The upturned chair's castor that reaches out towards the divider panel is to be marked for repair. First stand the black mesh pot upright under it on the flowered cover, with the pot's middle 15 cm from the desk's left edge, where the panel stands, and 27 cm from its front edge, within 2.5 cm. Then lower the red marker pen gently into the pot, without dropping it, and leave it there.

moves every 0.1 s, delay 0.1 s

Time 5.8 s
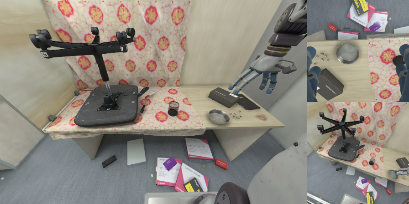C540 R611564350500600500400500499126t518426647i518574647m482574647r482426647e563475273

hold
R494504504t500502501i500497501m500497501r500503501
R485511511t500508503i500489504m500489504r500511504
R475518519t500503500i500497500m500497500r500503500
R467523525t500505501i500492502m500492502r500508502
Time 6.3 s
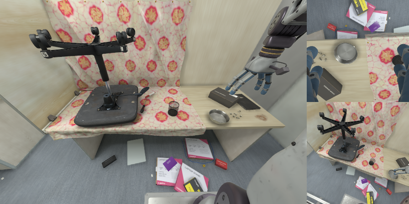C540 R609566352500600499400500499126t518429648i518571648m482571648r482429648e563475274

R463526528t500513503i500479504m500479504r500521504
R461527530t500499499i500503498m500503498r500497498
R460528530t500499498i500504497m500504497r500496497
R459528530t500496496
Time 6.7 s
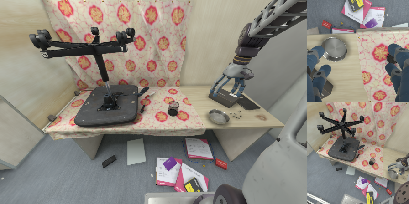C540 R595576362500600499400500499102t518439650i518557651m482557651r482443651e561477282

R460528530t500502499i500502498m500502498r500498498
R460528531t500505499i500498499m500498499r500502499
R460528531t500506500i500497499m500497499r500503499
R460528530t500505500i500496500m500496500r500504500
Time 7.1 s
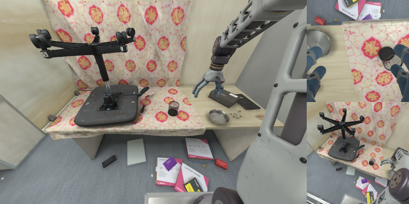C540 R576588376500600499400500499110t518438647i518564647m482564647r482436647e558482293

R460528530i500496500m500496500r500504500
R460529530501500500500i500495500m500495500r500505500
R461530529t500501500
R461530529t500502500i500495500m500495500r500505500
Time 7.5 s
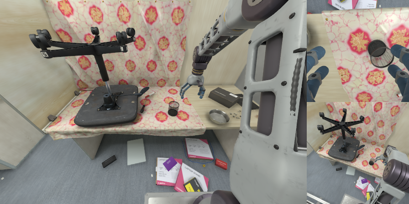C540 R560600388501600499400501499102t518441647i518559647m482559647r482441647e553489306

R462531528t500502500i500495500m500495500r500505500
R464531527t500503500
R469529524t500503500
R474526520t500503500
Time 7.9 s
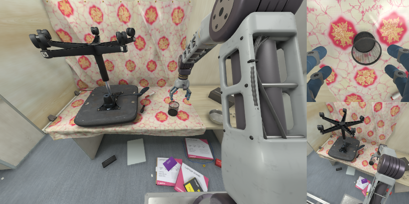C540 R546612400501600499400501499094t518444647i518554647m482554647r482446647e547498318

R483518513t500505500i500489500m500489500r500511500
Rt500513500i500477499m500477499r500523499
Rt500499500i500501500m500501500r500499500
Rt500497500
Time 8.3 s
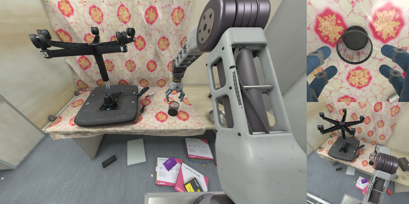C540 R540618404501600500400501499071t518453647i518540646m482540646r482460646e543505325

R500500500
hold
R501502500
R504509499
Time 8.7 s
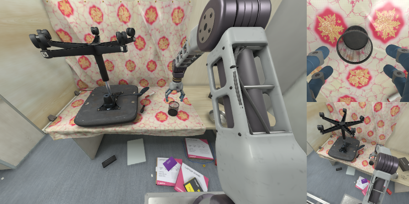C540 R540618404500600500400500499089t518447647i518552647m482552647r482448647e543504325

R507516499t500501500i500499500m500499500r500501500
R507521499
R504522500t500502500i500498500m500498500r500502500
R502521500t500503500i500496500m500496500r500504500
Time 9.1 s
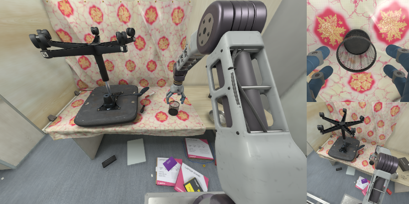C540 R542625404500600500400500499088t518448647i518552647m482552647r482448647e544507327

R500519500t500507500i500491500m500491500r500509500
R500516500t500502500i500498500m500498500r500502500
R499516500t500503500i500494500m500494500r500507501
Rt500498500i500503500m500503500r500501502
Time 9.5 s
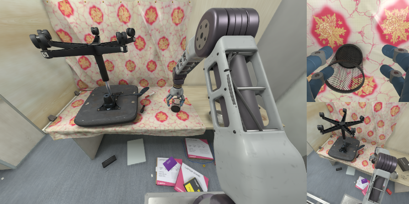C540 R543630404502600501400502499077t518453647i518546647m482546647r482450645e544509329

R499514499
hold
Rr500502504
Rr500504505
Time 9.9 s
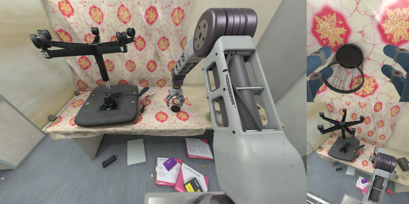C540 R542630404504600502400504500081t518452647i518548647m482548647r482449644e543509329

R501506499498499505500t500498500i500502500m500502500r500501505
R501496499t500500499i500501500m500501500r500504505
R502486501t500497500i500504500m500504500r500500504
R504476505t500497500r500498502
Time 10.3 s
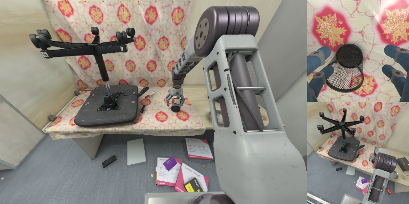C540 R542629404503600501400503499083t518451647i518549647m482549647r482450648e543509328

R509478512r500497499
R515490521t500498500r500498498
R518501524
R516503522r500499498
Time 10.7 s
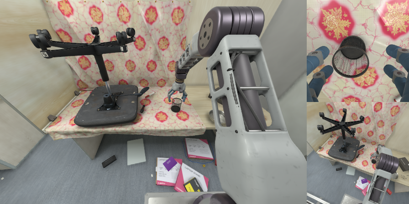C540 R547622410500600500400500499089t518447647i518552647m482552647r482448648e546509328

R510503514
R505502507
hold
hold
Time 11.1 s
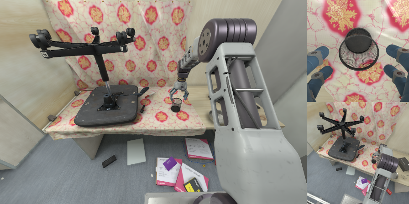C540 R550623415500600500400500499089t518447647i518552647m482552647r482447646e548514332

R500501500t500501500r500501500
R500508501i500499500m500499500
R501515502t500502500r500502500
R501519502t500503500i500496500m500496500r500504500
R500518501t500507500i500491500m500491500r500510500
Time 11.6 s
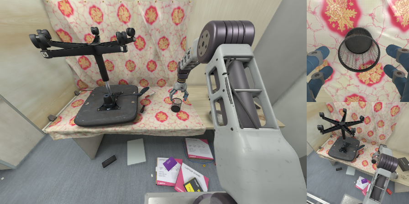C540 R550626415500600500400500499088t518448647i518552647m482552647r482448646e548515334

R500516500t500502500i500498500m500498500r500502500
R500512500t500502500i500496500m500496500r500504500
R500507500t500498500i500503500m500503500r500497500
Ri500502500m500502500
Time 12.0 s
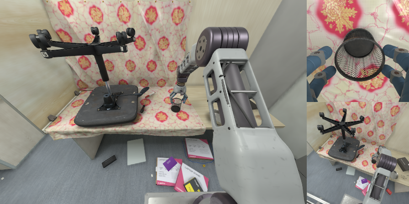C540 R551632415500600500400500499078t518452647i518547647m482547647r482454646e548518336

hold
R500500500
hold
Rt500504500i500497500m500497500r500504500
Rt500506500i500495500m500495500r500505500
Rr500505500
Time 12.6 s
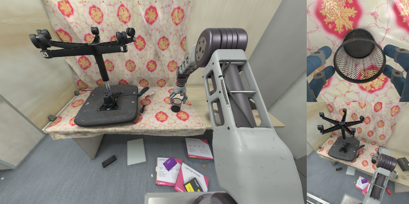C540 R551633415500600500400500499079t518453647i518548647m482548647r482453646e548519336

Ri500495500m500495500r500505500
Rt500502500i500495500m500495500r500505500
Rt500504500i500495500m500495500r500505500
Rt500504500i500500499m500500499r500501500
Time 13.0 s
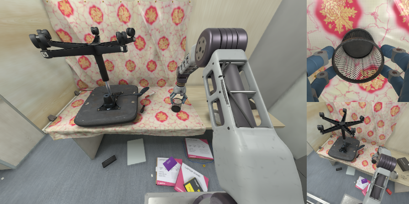C540 R551633415500600500400500499070t518457647i518543647m482543647r482458646e548519336

Rt500500499i500499500m500499500
Rt500504499i500492499m500492499r500508499
Rt500508499i500484499m500484499r500514499
Rt500512499i500480498m500480498r500519498
Rt500512499i500482498m500482498
R500495499
R500486497r500519497
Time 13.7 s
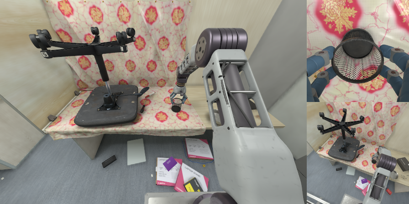C540 R551633415500600500400500499065t519459646i518540647m482540647r482459647e548519336

R500474494
R500465491
R497461484
R494463474
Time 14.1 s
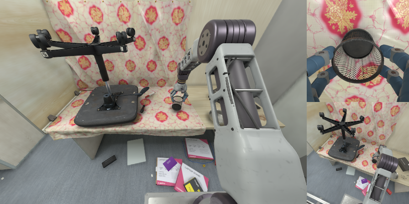C540 R551625413500600500400500499065t519459646i518540647m482540647r482459647e548513332

R490471462
R487482454
R485492450
R485496449
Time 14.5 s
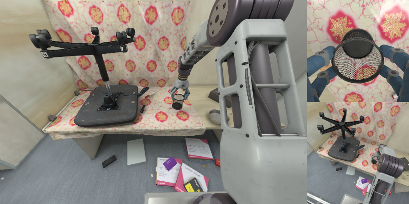C540 R548613402500600501400500499065t519459646i518540647m482540647r482459647e547499319

R485497449
R485497450
R484497449
R485496449
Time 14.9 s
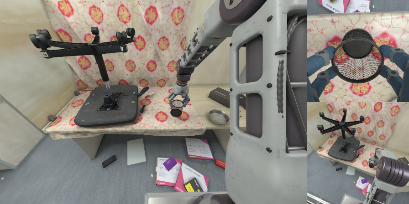C540 R542612382500600501400500499065t519459646i518540647m482540647r482459647e544488306

R485496449
R485497451
R486497454
R487498460
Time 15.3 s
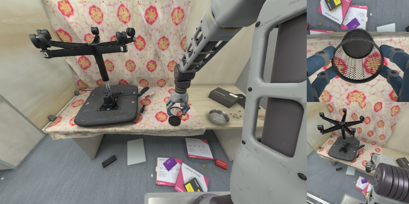C540 R534610359500600501400500499065t519459646i518540647m482540647r482459647e542480292

R491498471
hold
R499499497
hold
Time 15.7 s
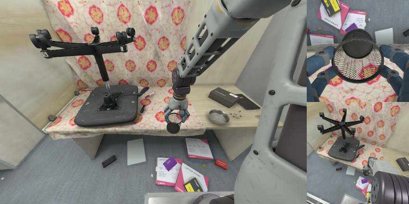C540 R531610347500600501400500499065t519459646i518540647m482540647r482459647e541477283

R500500500
hold
B500503500
B500509500
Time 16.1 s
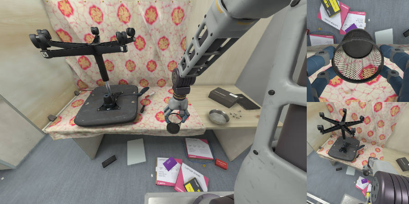C540 R531610347500600500400500499065t519459646i518540647m482540647r482459647e541477284

B500516500
B500523500
B500530499
B499537499
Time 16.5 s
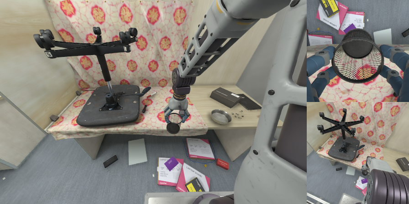C540 R531610347500600500400500499065t519459646i518540647m482540647r482459647e539477284

B499543499
B500548500
B500553499
B499558499
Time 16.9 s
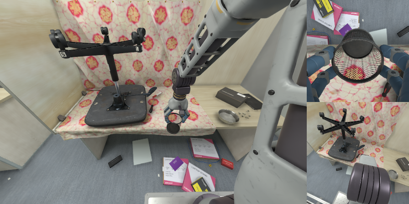C540 R531610347500600500400500499065t519459646i518540647m482540647r482459647e541477284

B499563499
B499568499
B499571499
B499574499
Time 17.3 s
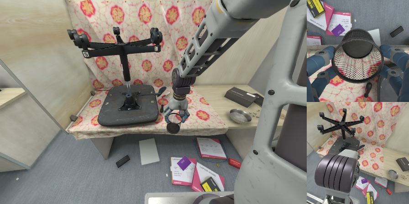C540 R531610347500600500400500499065t519459646i518540647m482540647r482459647e541477284

B499576499
B499578499
B499579499
B498579499
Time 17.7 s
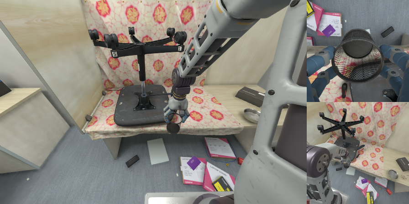C540 R531610347500600500400500499065t519459646i518540647m482540647r482459647e541477284

B498579499
B499578499
B499577499
B498576499
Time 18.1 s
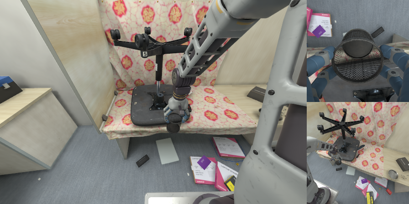C540 R531610347500600500400500499065t519459646i518540647m482540647r482459647e541477284

B498573499
B499570499
B499566499
B499562499
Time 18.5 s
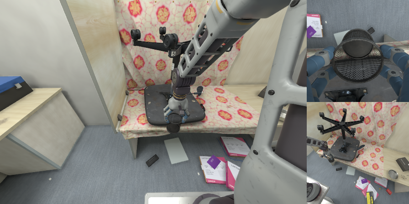C540 R531610347500600500400500499065t519459646i518540647m482540647r482459647e541477284

B498557499
B498552499
B499547500
B500541500
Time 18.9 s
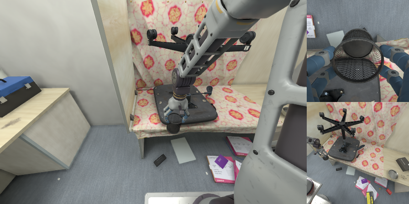C540 R531610347500600500400500499065t519459646i518540647m482540647r482459647e541477284

B499535500
B499528499
B499522499
B500515500
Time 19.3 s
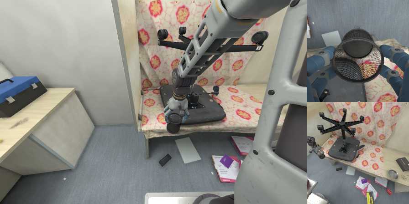C540 R531610347500600500400500499065t519459646i518540647m482540647r482459647e540477284

hold
hold
hold
hold
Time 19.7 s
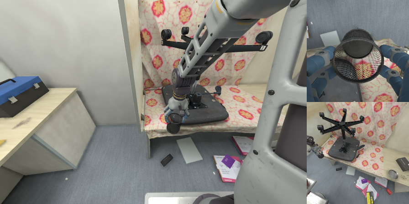C540 R531610347500600500400500499065t519459646i518540647m482540647r482459647e541477284

hold
R496501512
R491503526
R487506539
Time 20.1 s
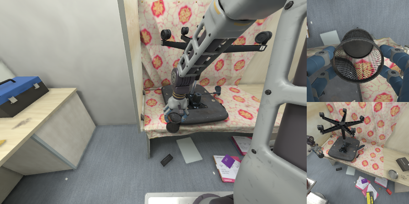C540 R530610348500600500400500499065t519459646i518540647m482540647r482459647e540478285

R485506544
R483507550500499500500
R482506554
R482507556
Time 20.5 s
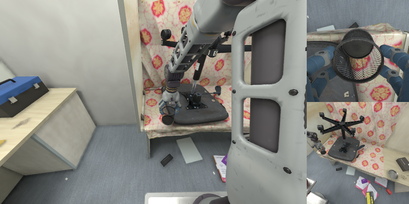C540 R524613368500600499400500498065t519459646i518540647m482540647r482459647e537484298

R482508556
R483509556
R486510557
R490511557
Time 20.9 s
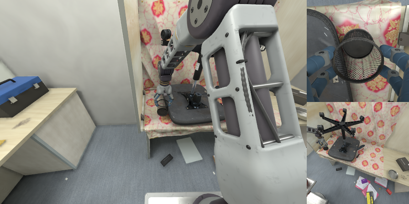C540 R518616388500600499400500498065t519459646i518540647m482540647r482459647e532496314

R493513557501499501500
R495514557
R497515557501500500500
R498515553
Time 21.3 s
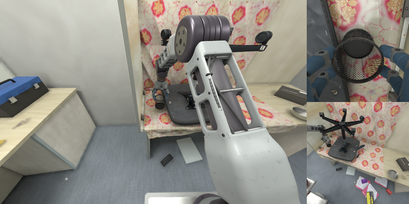C540 R514621414500600499400500497065t519459646i518540647m482540647r482459647e530512330

R499515547
R500518534
R501522522
R502520510
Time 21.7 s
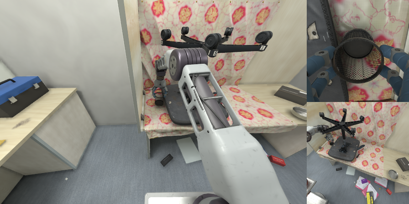C540 R514629430500600499400500497065t519459646i518540647m482540647r482459646e529533342

R501515504
R501507500
R500503500
hold
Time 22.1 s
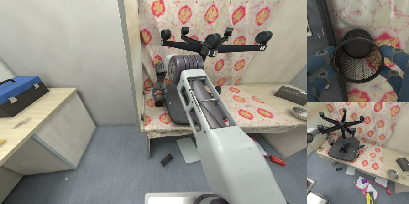C540 R514633432500600500400500497065t519459646i518540647m482541647r482459646e529538344

hold
R500501500
R500500500t500508499i500487498m500487498r500514498
Rt500503500i500496500m500496500r500505500
Rt500499500i500501500m500501500r500499500
hold
Rt500499500r500499500
Rt500499500i500501500m500501500
Rt500497500i500503500m500503500r500497500
Rt500493500i500507500m500507500r500493500
Rt500493500i500507500m500507500r500492500
Rr500495500
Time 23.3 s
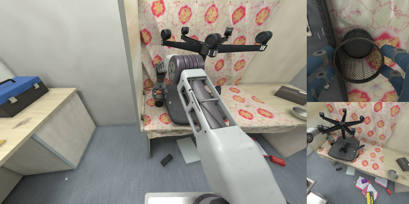C540 R514633432500600500400500497075t519454647i518545647m482545647r482455647e529538344

hold
hold
R500498499
R500486498
R500474494t500501500i500499500m500499500r500501500
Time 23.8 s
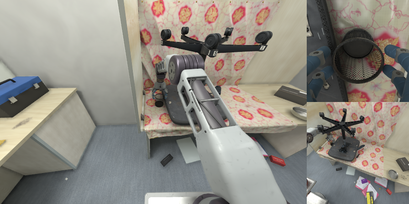C540 R514633432500600500400500497084t519450646i518550647m482550647r482450647e529538344

R501471480500501500500
R502478463500502500500t500503500r500502500
R503485450500503500500i500497500m500497500r500503500
R505491445500504500500t500506500i500492500m500492500r500508500
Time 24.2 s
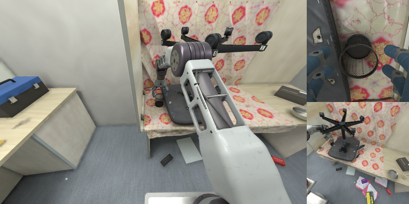C540 R515624424500600500400500498082t519451646i518549647m482549647r482451647e530525338

R507494443499504500500t500501500i500497500m500497500r500502500
R509495442499505500500t500502500i500496500m500496500r500504500
R511496443499505500500t500501500i500495500m500495500r500505500
R512496443499505500500t500504500
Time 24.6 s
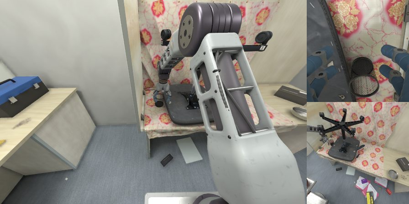C540 R517621402500600501400500504074t519454647i518544647m482544647r482455647e532505324

R512496443499505500500t500505500i500495500m500495500r500505500
R512495443499506500500t500506500i500495500m500495500r500505500
R512496443499506500500t500508500i500495500m500495500r500505500
R512496444499506500500t500506500i500494500m500494500r500506500
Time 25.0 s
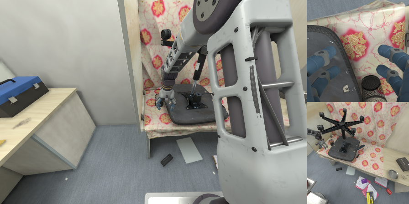C540 R521619382500600500401500511065t519459646i518539647m482539647r482461647e535492310

R512496444500505500500t500505500i500495500m500495500r500505500
R512495446500505500500t500505500i500495500m500495500r500505500
R511496451499505500500t500505500i500495500m500495500r500505500
R509497460499504500500t500505500i500495500m500495500r500505500
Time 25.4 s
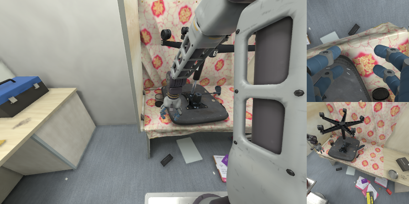C540 R527617356500600501402500519050t519467647i518533647m482533647r482467647e538482295

R505499476t500505500i500495500m500495500r500505500
Rt500502499i500496499m500496499r500504499
R500500500t500506499i500491498m500491498r500509498
Rt499500500i500499500m500499500r500501500
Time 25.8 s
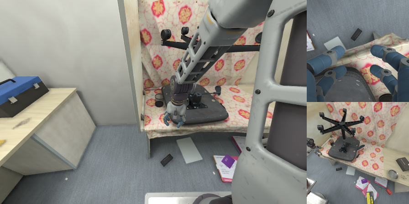C540 R529617345500600500403500523039t519473646i518527647m482527647r482473647e539479288

Rt500504500i500495499m500495499r500505499
Rt500499501i500503501m500503501r500497501
hold
B500496500
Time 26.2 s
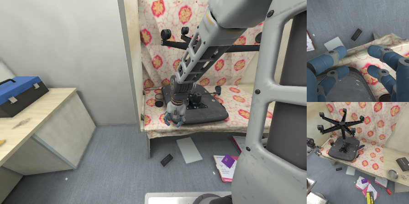C540 R529616346500600500403500523032t518476646i518523646m482523646r482477646e539479288

B500490500
B500481500
B501473500
B501466500
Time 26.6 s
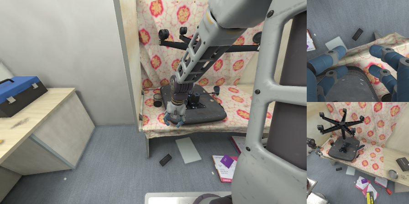C540 R529616346500600500403500523036t518474647i518526647m482526647r482474646e538479288

B501459500
B501452500
B502446500
B502441500
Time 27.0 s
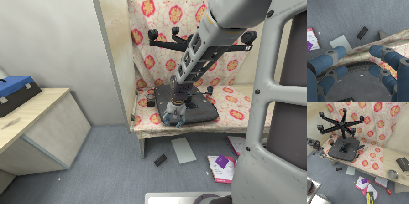C540 R529616345500600500403500523036t518474647i518526647m482526647r482474646e539479288

B501436501
B501431501
B502428500
B502425500
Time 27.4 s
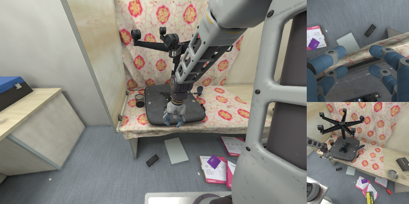C540 R529616346500600500403500523036t518474647i518526647m482526647r482474646e536479288

B502423500
B502422500
B502422500
B502423500
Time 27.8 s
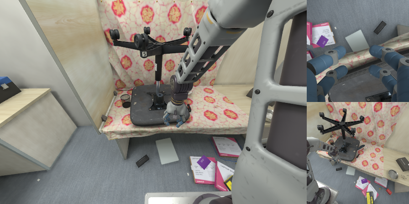C540 R529616345500600500403500523036t518474647i518526647m482526647r482474646e539479288

B502424501
B502426500
B502429500
B501433500
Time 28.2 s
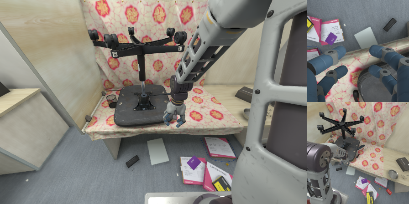C540 R529616346500600500403500523036t518474647i518526647m482526647r482474646e536479288

B501438501
B502443500
B502448500
B501454500
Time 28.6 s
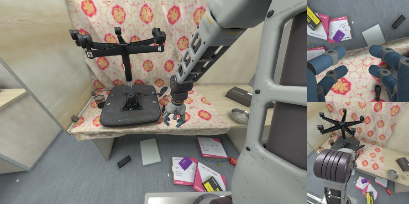C540 R529616346500600500403500523036t518474647i518526647m482526647r482474646e537479288

B500461500
B500469500
B501477500
B501484500
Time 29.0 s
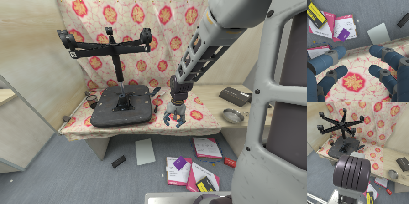C540 R529616346500600500403500523036t518474647i518526647m482526647r482474646e539479288

B500492500
hold
hold
hold
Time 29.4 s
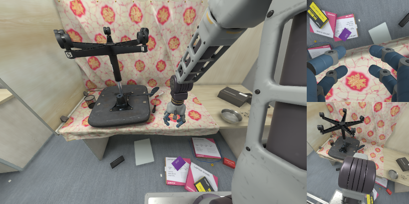C540 R529616346500600500403500523036t518474647i518526647m482526647r482474646e539479288

hold
R501501513502502501500
R502503527503503501500m500499500
R504505540505505502500
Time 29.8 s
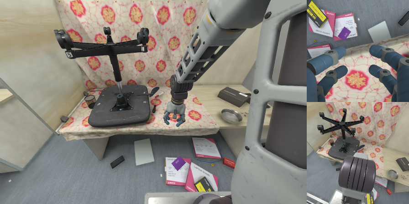C540 R529616349499600502403499524036t518474647i518526647m482526647r482474646e539479289

R504505546506505502500t500501500
R504505551507506502500i500499500r500501500
R504506554507507502500
R504506555508507503500
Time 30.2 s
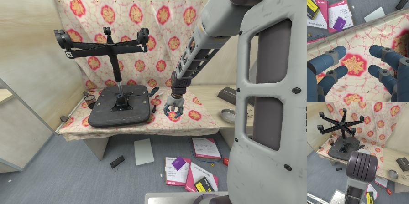C540 R531619368497599510405494531035t518475647i518526647m482525646r482474646e540484298

R505506555508507503500
R505506554508506503500
R504506555507506503500t500501500
R504506555507507502500i500499500m500499500r500501500
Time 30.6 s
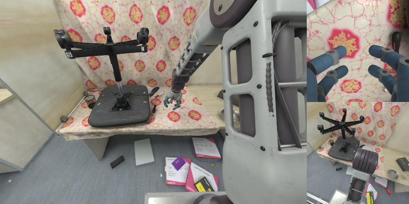C540 R533621390494598520409487539034t518475647i518525646m482525646r482475646e541491310

R505506555508507502500
R504506554508507503500
R504506554508507503500
R504506554508506502500
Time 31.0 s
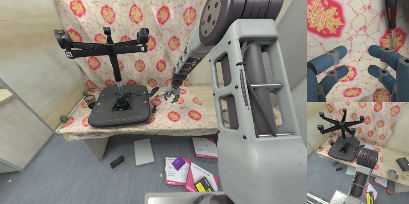C540 R534623410493596528413481545032t518476647i518524646m482524646r482476646e542501321

R504506554508506502500i500499500m500499500r500501500
R504506555507507503500
R504507554507507503500
R503509554508506503500
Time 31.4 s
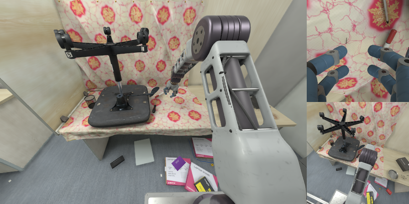C540 R536626435493592539419472552031t518476647i518524646m482524646r482476646e543512331

R501513553508505502500
R498518552508504502500t500501500
R496521550508503502500
R493524546508502501500
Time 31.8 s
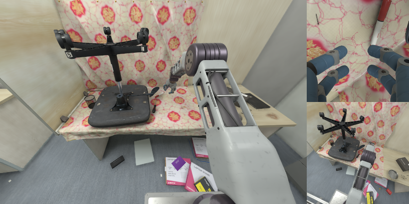C540 R536632456493587548423465554031t518477647i518523646m482523646r482477646e543529342

R492525541508501501500
R492522533507500501500
R494518524505500501500
R496510514
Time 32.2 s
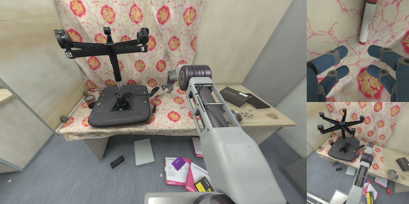C540 R534641472493582556425459551030t518477647i518523646m482523646r482477646e542549349

hold
hold
hold
R496507504
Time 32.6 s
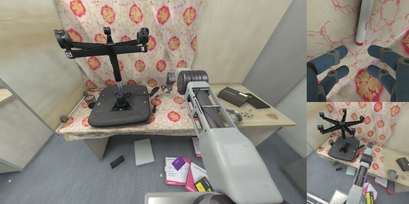C540 R533642474493582557425458551030t518477647i518523646m482523646r482477646e541555351

R492514508
R492518510
R495513509
R498511507
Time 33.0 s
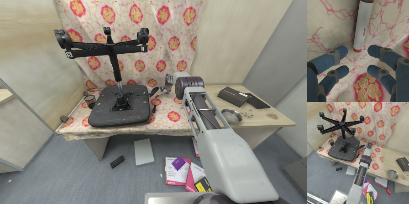C540 R531647477493582557425458551030t518477647i518523646m482523646r482477646e540563352

R498508505
R500504503
hold
R500502500
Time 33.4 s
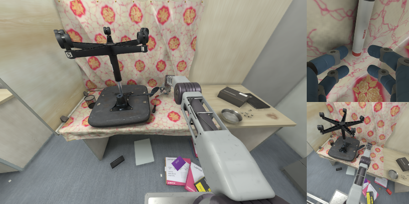C540 R530650479493582557425458551029t518478646i518523646m482523646r482477646e540571353

Rt500498500
hold
R499502500
R498503500t500498501
R497503499t500501501i500497500m500497500r500503500
Rt500503501i500496500m500496500r500504500
Rt500503501i500495500m500496500r500504500
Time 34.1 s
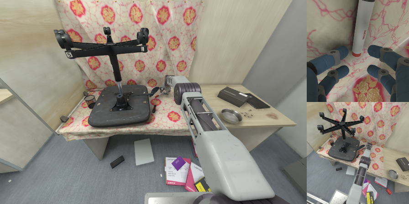C540 R530650479493582557425458551028t518479646i518523646m482523646r482477646e540571353

Rt500504500i500496500m500496500r500504500
Rt500504500i500495500m500496500r500504500
Rt501504500i500496500m500496500r500504500
Rt501503500i500495500m500496500r500504500
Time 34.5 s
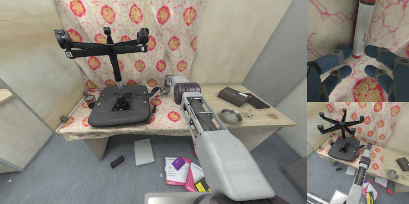C540 R530650479493582557425458551017t518485646i518518646m482518646r482482646e540571353

Rt500503500i500495500m500496500r500504500
Rt500504500i500495500m500496500r500504500
Rt500501500i500501500m500495500r500504500
Rt500498500m500495500r500504500
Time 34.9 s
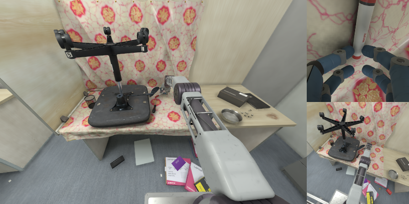C540 R530650479493582557425458551010t518488646i518514647m482514646r482486646e539571353

Rt500498500i500500499m500495500r500504500
Rm500495500r500505500
Rm500495500r500505500
Rm500496500r500505500
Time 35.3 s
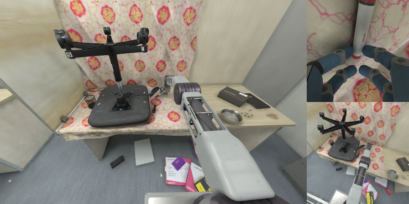C540 R530650479493582557425458551012t519487646i518515647m482509647r482490646e540571353

Rt500503499i500495499m500496498r500504498
Rt500507497i500490496m500491495r500509495
Rt500506498i500492497m500492496r500507496
R504500500i500494498m500493497
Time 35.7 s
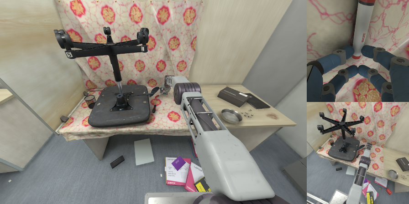C540 R530650479493582557425458551010t519487646i518513646m482506647r482493647e540571353

R512501499500499500500i500494498m500493497r500507497
R523500499500497500500
R531500498500495499500
R534500497500493499500i500493498m500492497
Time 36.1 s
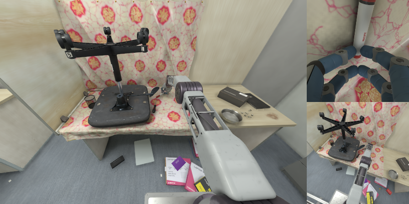C540 R532650479492582557424458550005t519491645i518511646m482506646r482494646e542570353

R533500495500492500500t500502500r500508497
R529502494500491500500
R522502495500492500500i500495498
R512502497500494500500
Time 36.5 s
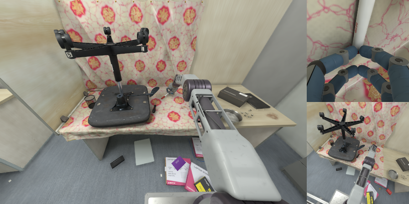C540 R546650477486581556419458541001t519493645i518510645m482505646r482494646e551567353

hold
R501502499
hold
hold
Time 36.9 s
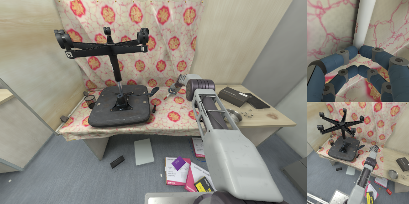C540 R549650476483581556417457537001t519493645i518510646m482506646r482494646e554567352

R500494496500500498500t500499500i500496498m500495497r500505497
R498486492500500497500t500491501i500504500m500505499r500495499
R491481484500501493500t500484501i500513501m500516500r500484500
R484485478500502489500t500483501i500517502m500520501r500481501
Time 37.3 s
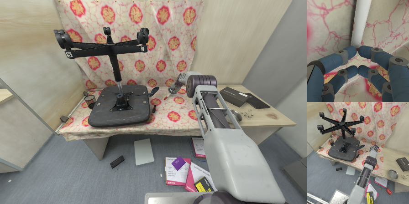C540 R549647475484581556417459537002t519491645i518509644m482506646r482493646e553561352

R479489474501502486500t500489501
R479494474501502486500
R479497475501502486500
R480497476501502487500
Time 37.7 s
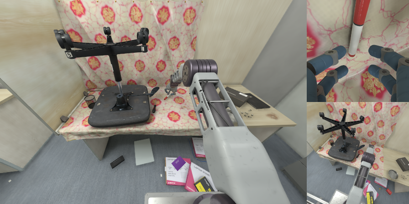C540 R542643464501582557411475539035t519474647i518525646m482525647r482475647e544543348

R480498477501502487500i500501500
R480497476501502487500
R480498477501502486500
R483498479501502487500
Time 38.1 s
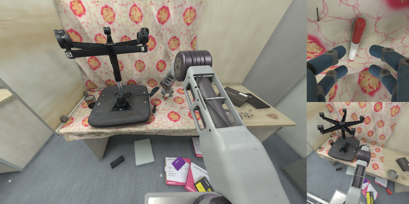C540 R535642455515580558409488540036t519474647i518526646m482526647r482474647e534535344

R487498485501502490500
R493498492
hold
hold
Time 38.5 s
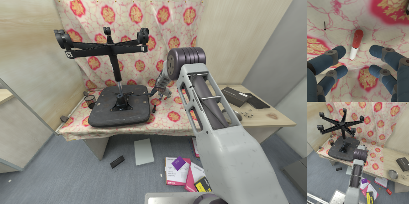C540 R530641449527576559409500542036t519474647i518526646m482526647r482474647e527532341

R504508508500503500500
R506515514500505500500t500501500i500499500m500498500r500501500
R506522513499505500500t500504499i500496499m500495499r500505499
R503520507t500502500i500499500m500498500r500502500
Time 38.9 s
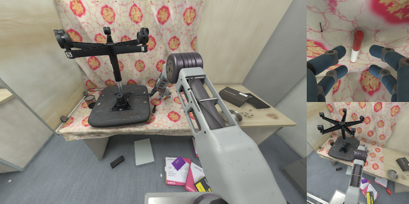C540 R531644452529577557411500545036t519474647i518526646m482526647r482474647e527536343

R501519503t500502499i500497499m500496499r500504499
R500514501t500499500i500500501m500501500r500499500
hold
hold
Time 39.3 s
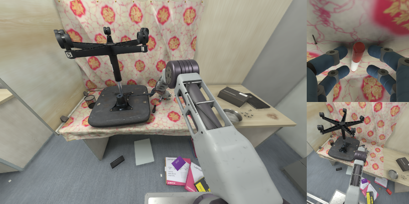C540 R532651454531577556412500547030t518477646i518523646m482523646r482477646e527543346

Rt500499501
R500503500
Ri500502501
R500502500
R500501500
R500500500t500503500i500497500m500497500r500503500
Rt500505500i500495500m500496500r500504500
Rm500496500
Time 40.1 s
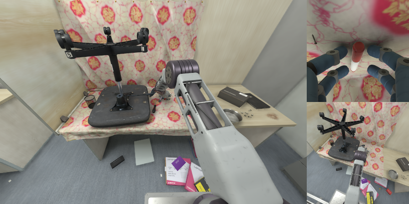C540 R532651453530577556412500547028t518478647i518522647m482523646r482477646e527543346

Rt500505500i500495500m500496500r500504500
Rt500505500i500495500m500496500r500504500
Rt500505500i500495500m500496500r500504500
Rt500505500i500495500m500496500r500504500
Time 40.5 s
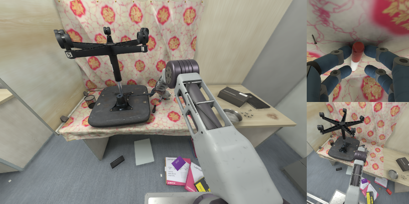C540 R532651453530577556412500547017t518484647i518517647m482518646r482482646e527543346

Rt501500500i500499500m500496500r500504500
Ri500500499m500496500r500504500
Rt500499499m500496500r500504500
Rm500496500r500504500
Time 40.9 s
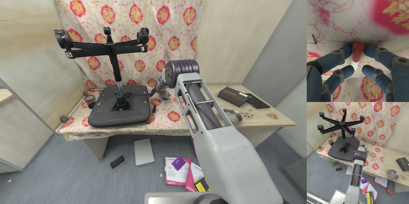C540 R532651453530577556412500547016t519485647i518517647m482514646r482486646e527543346

Rm500496500r500504500
Rm500495500r500504500
Ri500501500m500495500r500504500
Rt500499500m500495500r500504500
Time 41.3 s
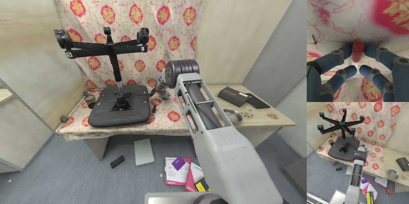C540 R532651453530577556412500547017t518484646i518517646m482509646r482491646e527543346

Rm500496500r500504500
Rt500503499i500495499m500495498r500505498
Rt500509497i500487496m500488494r500512494
Rt500510497i500486495m500487493r500513493
hold
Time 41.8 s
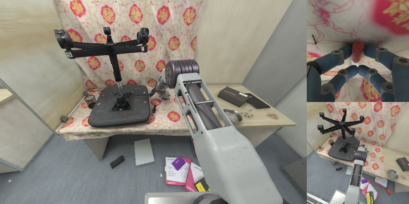C540 R532651453530577556412500547014t518485646i518515646m482506646r482494646e527543346

R501496499499500501500t500509497m500487494
R501489498496500502500i500487495m500487493r500513494
R502479496493500504500t500510496i500486495m500486493r500514493
R501471494490500505500i500485494m500485492
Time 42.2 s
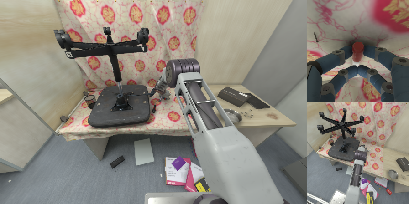C540 R532649453530578555412500547013t518486646i518515646m482505646r482494646e527542345

R502461492487500507500t500511495i500484493m500484491r500516492
R502456490484501509500t500513494i500481492m500481490r500519490
R502454483483502510500t500515493i500478490m500478488r500521488
R500455475483504510500t500517492i500476488m500476486r500524486
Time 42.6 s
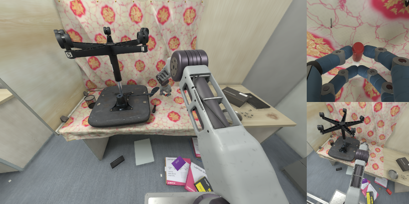C540 R533635450522589541412500548012t518486646i518515646m482505646r482494646e531533342

R500461464486508509500t500519491i500473487m500474484r500526484
R501471455490512508500
R501480447493515506500
R501486444495516505500r500526484
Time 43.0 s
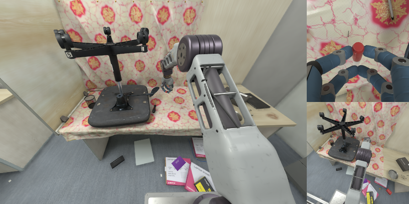C540 R532620436513597522417498556012t518487646i518514646m482504646r482494645e535521336

R501489443497517504500
R501490443497517503500
R500491443497517503500
R500491443497516504500
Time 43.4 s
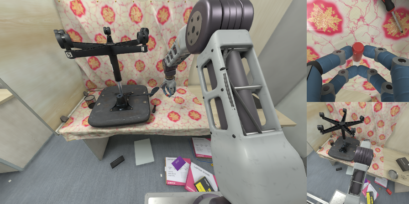C540 R532615413511598515432497573012t518487646i518514646m482504646r482494645e536504324

R501490443497516504500
R501490444497517504500
R500490444497517504500
R500490444497517504500
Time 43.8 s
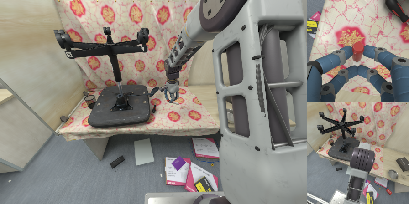C540 R532611390509599510451496587012t518487646i518514646m482504646r482494645e537491309

R501490444497516504500
R501490444497516504500
R501490444497516503500
R500490444497516503500
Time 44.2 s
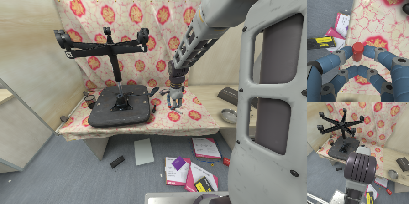C540 R532607367505600505472497596012t518487646i518514646m482504646r482494645e540482294

R500491448497515503500
R500492455497513504500
R500495468498510503500
R500497484
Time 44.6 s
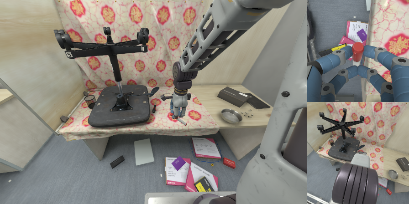C540 R532603346501600501493499600012t518487646i518514646m482504646r482494645e542475278

R500499496499501500500
hold
hold
hold
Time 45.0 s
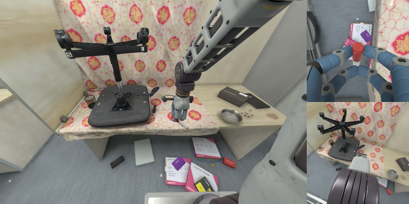C540 R532602342500600500497500600012t518487646i518514646m482504646r482495645e542474275

B500504500
B500510500
B500519500
B499526500
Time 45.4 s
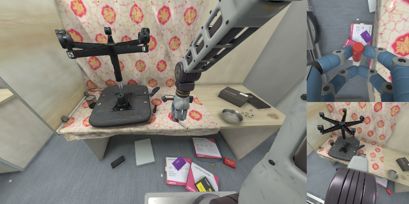C540 R532602342500600500497500600012t518487646i518514646m482504646r482495645e543474275

B499534500
R500500500 B499540500
B499547499
B499553499
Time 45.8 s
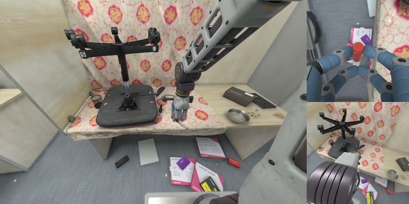C540 R532603342500600500497500600012t518487646i518514646m482504646r482495645e545474275

B499559499
B498564500
B498568500
B498571500
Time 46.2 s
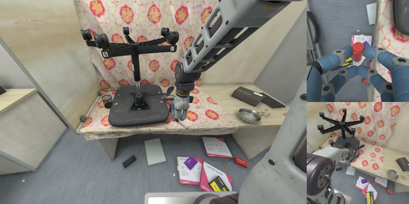C540 R532603342500600500497500600012t518487646i518514646m482504646r482495645e546474275

B498574499
B498576499
B498578499
B498578499
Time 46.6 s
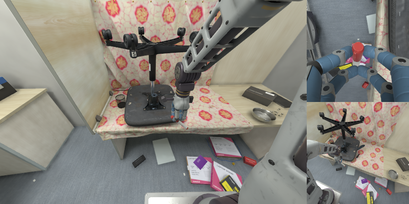C540 R532603342500600500497500600012t518487646i518514646m482504646r482495645e546474275

B498578499
B498576500
B498575500
B498572500
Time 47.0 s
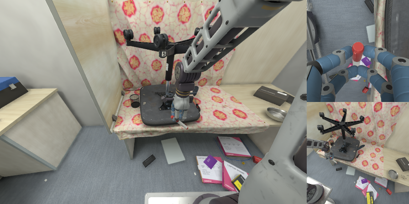C540 R532603342500600500497500600012t518487646i518514646m482504646r482495645e546474275

B498569499
B498565499
B498560499
B498554500
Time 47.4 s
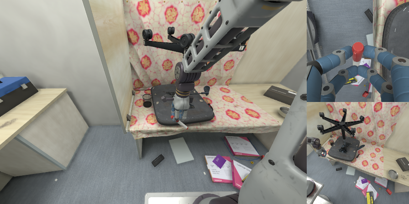C540 R532603342500600500497500600012t518487646i518514646m482504646r482495645e546474275

B499548500
B499542500
B499535500
B499528500
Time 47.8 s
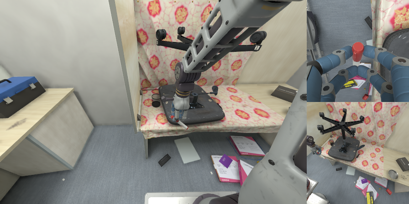C540 R532603342500600500497500600012t518487646i518514646m482504646r482495645e544474275

B499520500
B500513499
hold
hold
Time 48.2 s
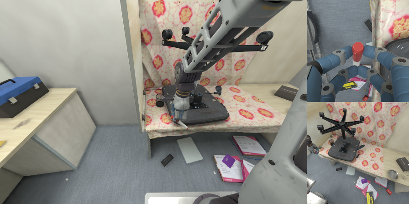C540 R532603342500600500497500600012t518487646i518514646m482504646r482495645e543474275

hold
hold
hold
R498499510501504501500
R495499520502508502500
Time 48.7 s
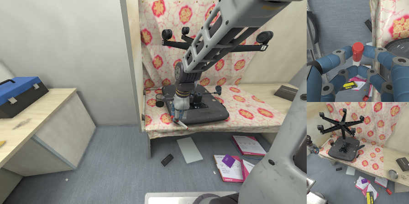C540 R532603342500600500497500600012t518487646i518514646m482504646r482494645e542474275

R493498529503512503500
R493498533504514504500
R493497539504516505500
R492497542505518505500
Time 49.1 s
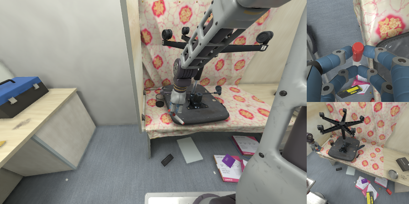C540 R529602355496600505515496599012t518487646i518514646m482504646r482495645e542476280

R492497543505519505500
R492497543505519505500
R492497543505518506500
R492496542505518505500
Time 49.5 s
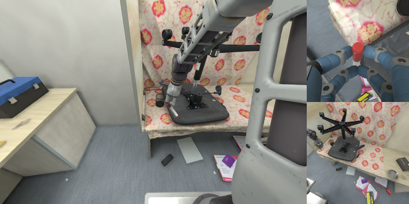C540 R526601370492599511537492593012t518487646i518514646m482504646r482495645e541479289

R493497542505519505500
R493497541505519505500
R494497540506519506500
R494497540506519505500
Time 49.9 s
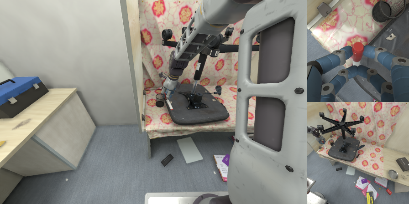C540 R523599389489597521563490577012t518487646i518514646m482504646r482495645e540484298

R494498539505519505500
R494498539505518505500
R495497538505518506500
R494498537505519505500
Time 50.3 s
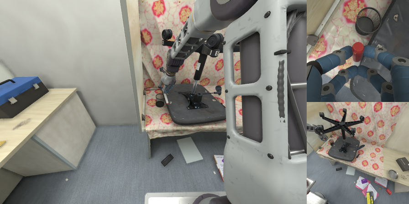C540 R521598405489594531581491558012t518487646i518514646m482504646r482495645e539488305

R494498537506519505500
R494498536506519505500
R495498535505519505500
R494499535505519505500
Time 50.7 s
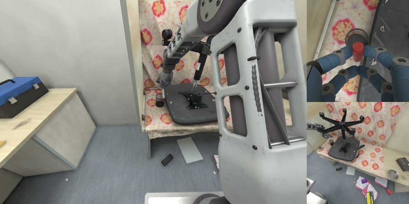C540 R519597420492591540594494533012t518487646i518514646m482504646r482495645e537494312

R494502535505519505500
R494508532505518505500
R495525523504513504500
R497540513503508502500
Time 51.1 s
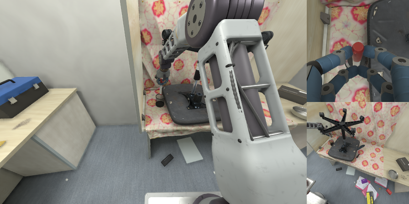C540 R517599434497588547600499508012t518487646i518514646m482504646r482495645e534501320

R499546505
R500541500
R500534498
R500528498
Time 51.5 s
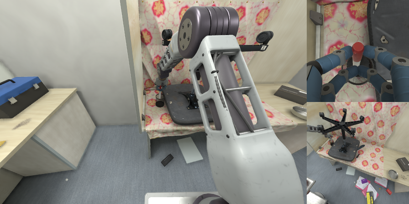C540 R516616436498587548600500504012t518487646i518514646m482504646r482495645e531509327

R500520498
R500515499
R500510499
R500509499
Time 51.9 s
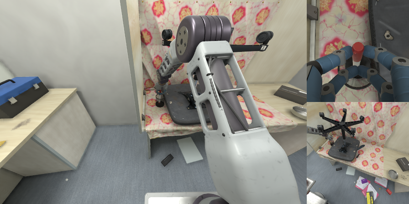C540 R516624435498587549600500504012t518487646i518514646m482504646r482495645e531512330

R500506499
R500506499
hold
hold
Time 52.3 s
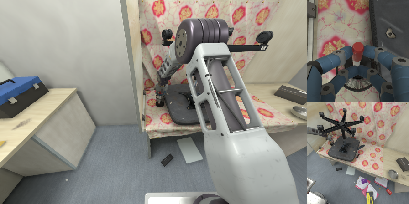C540 R516627435498587549600500504012t518487646i518514646m482504646r482495645e531514331

hold
R500500500
R500501500t500515493i500480492m500479489r500520489
Rt500505498i500493498m500493497r500507497
Rt500499500i500499500m500501500r500499500
Ri500500499
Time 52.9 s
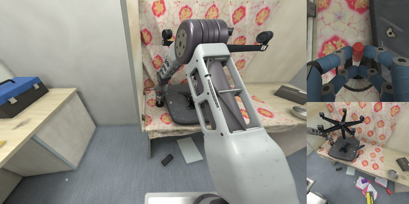C540 R516627435498587549600500504013t518486646i518515646m482505646r482494646e531514331

Rt500499500i500500499
Ri500501499m500500499r500500499
Rt500498500i500503500m500502500r500498500
Rt500493500i500507500m500508500r500492500
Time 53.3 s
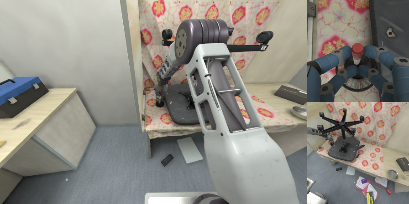C540 R516627435498587549600500504016t518484646i518516646m482507646r482492646e531514331

Rt500492500i500508501m500513501r500488501
Rt500495501i500505501m500512501r500489501
Rt500499500i500501500m500509500
Rt500502500i500499500m500504500r500496500
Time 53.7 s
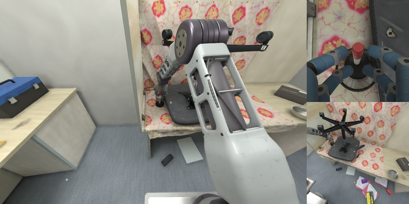C540 R516627435498587549600500504031t518477646i518523646m482517647r482482646e531514331

R500499500t500501500m500503500r500497500
R500493498
R501485495t500498500i500501500m500503500r500497500
R503479487499500500500t500497500i500502500m500503500r500497500
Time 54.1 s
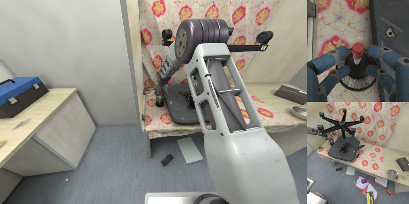C540 R516626435498587549600500504029t518478647i518523646m482522647r482478647e531513331

R505480477497500500500t500498500i500501500m500502500r500499500
R509484464496500500500t500496500i500504500m500504500r500496500
R512491456494500500500t500499500i500502500m500502500r500498500
R514494451493500500500t500496500i500505500m500505500r500495500
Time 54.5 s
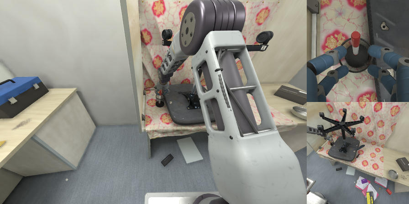C540 R518619428498588547600500504032t518475647i518524646m482524647r482476647e532505324

R514496450493500500500t500499500i500502500m500502500r500498500
R515495449493500500500t500496500i500504500m500504500r500496500
R514495449493500500500t500499500i500501500m500501500r500499500
R514495449493500499500t500496500i500504500m500504500r500496500
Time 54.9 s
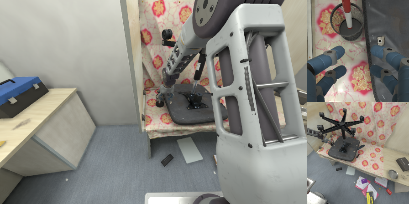C540 R524617406498592538600500504040t518472647i518528646m482528647r482472647e536494313

R514495450493500499500t500499500i500501500m500501500r500499500
R513496453493500499500t500496500i500505500m500505500r500495500
R512496457493500500500t500499500i500501500m500501500r500499500
R510497464494500500500t500496500i500505500m500504500r500496500
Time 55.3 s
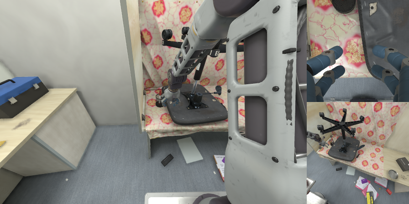C540 R529615385499595530600500504046t518469647i518531646m482531647r482469647e539486302

R508497472496500500500t500494500i500506500m500506500r500494500
R504498484
hold
hold
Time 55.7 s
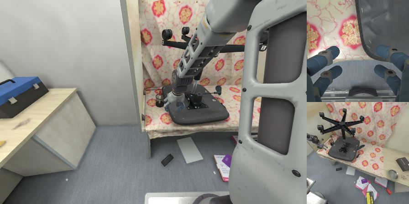C540 R532614373499597525600500504057t518463647i518537646m482536647r482464647e541482295

R500500500
hold
hold
hold
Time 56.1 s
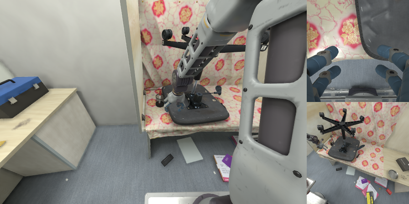C540 R532614373499597524600500504060t518462647i518538646m482538647r482462647e541482295

hold
hold
hold
hold
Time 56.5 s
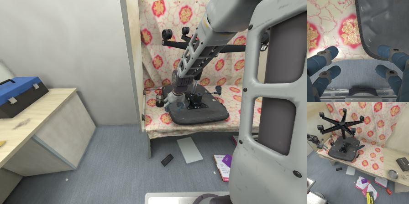C540 R532614373499597524600500504060t518462647i518538646m482538647r482462647e541482295

done
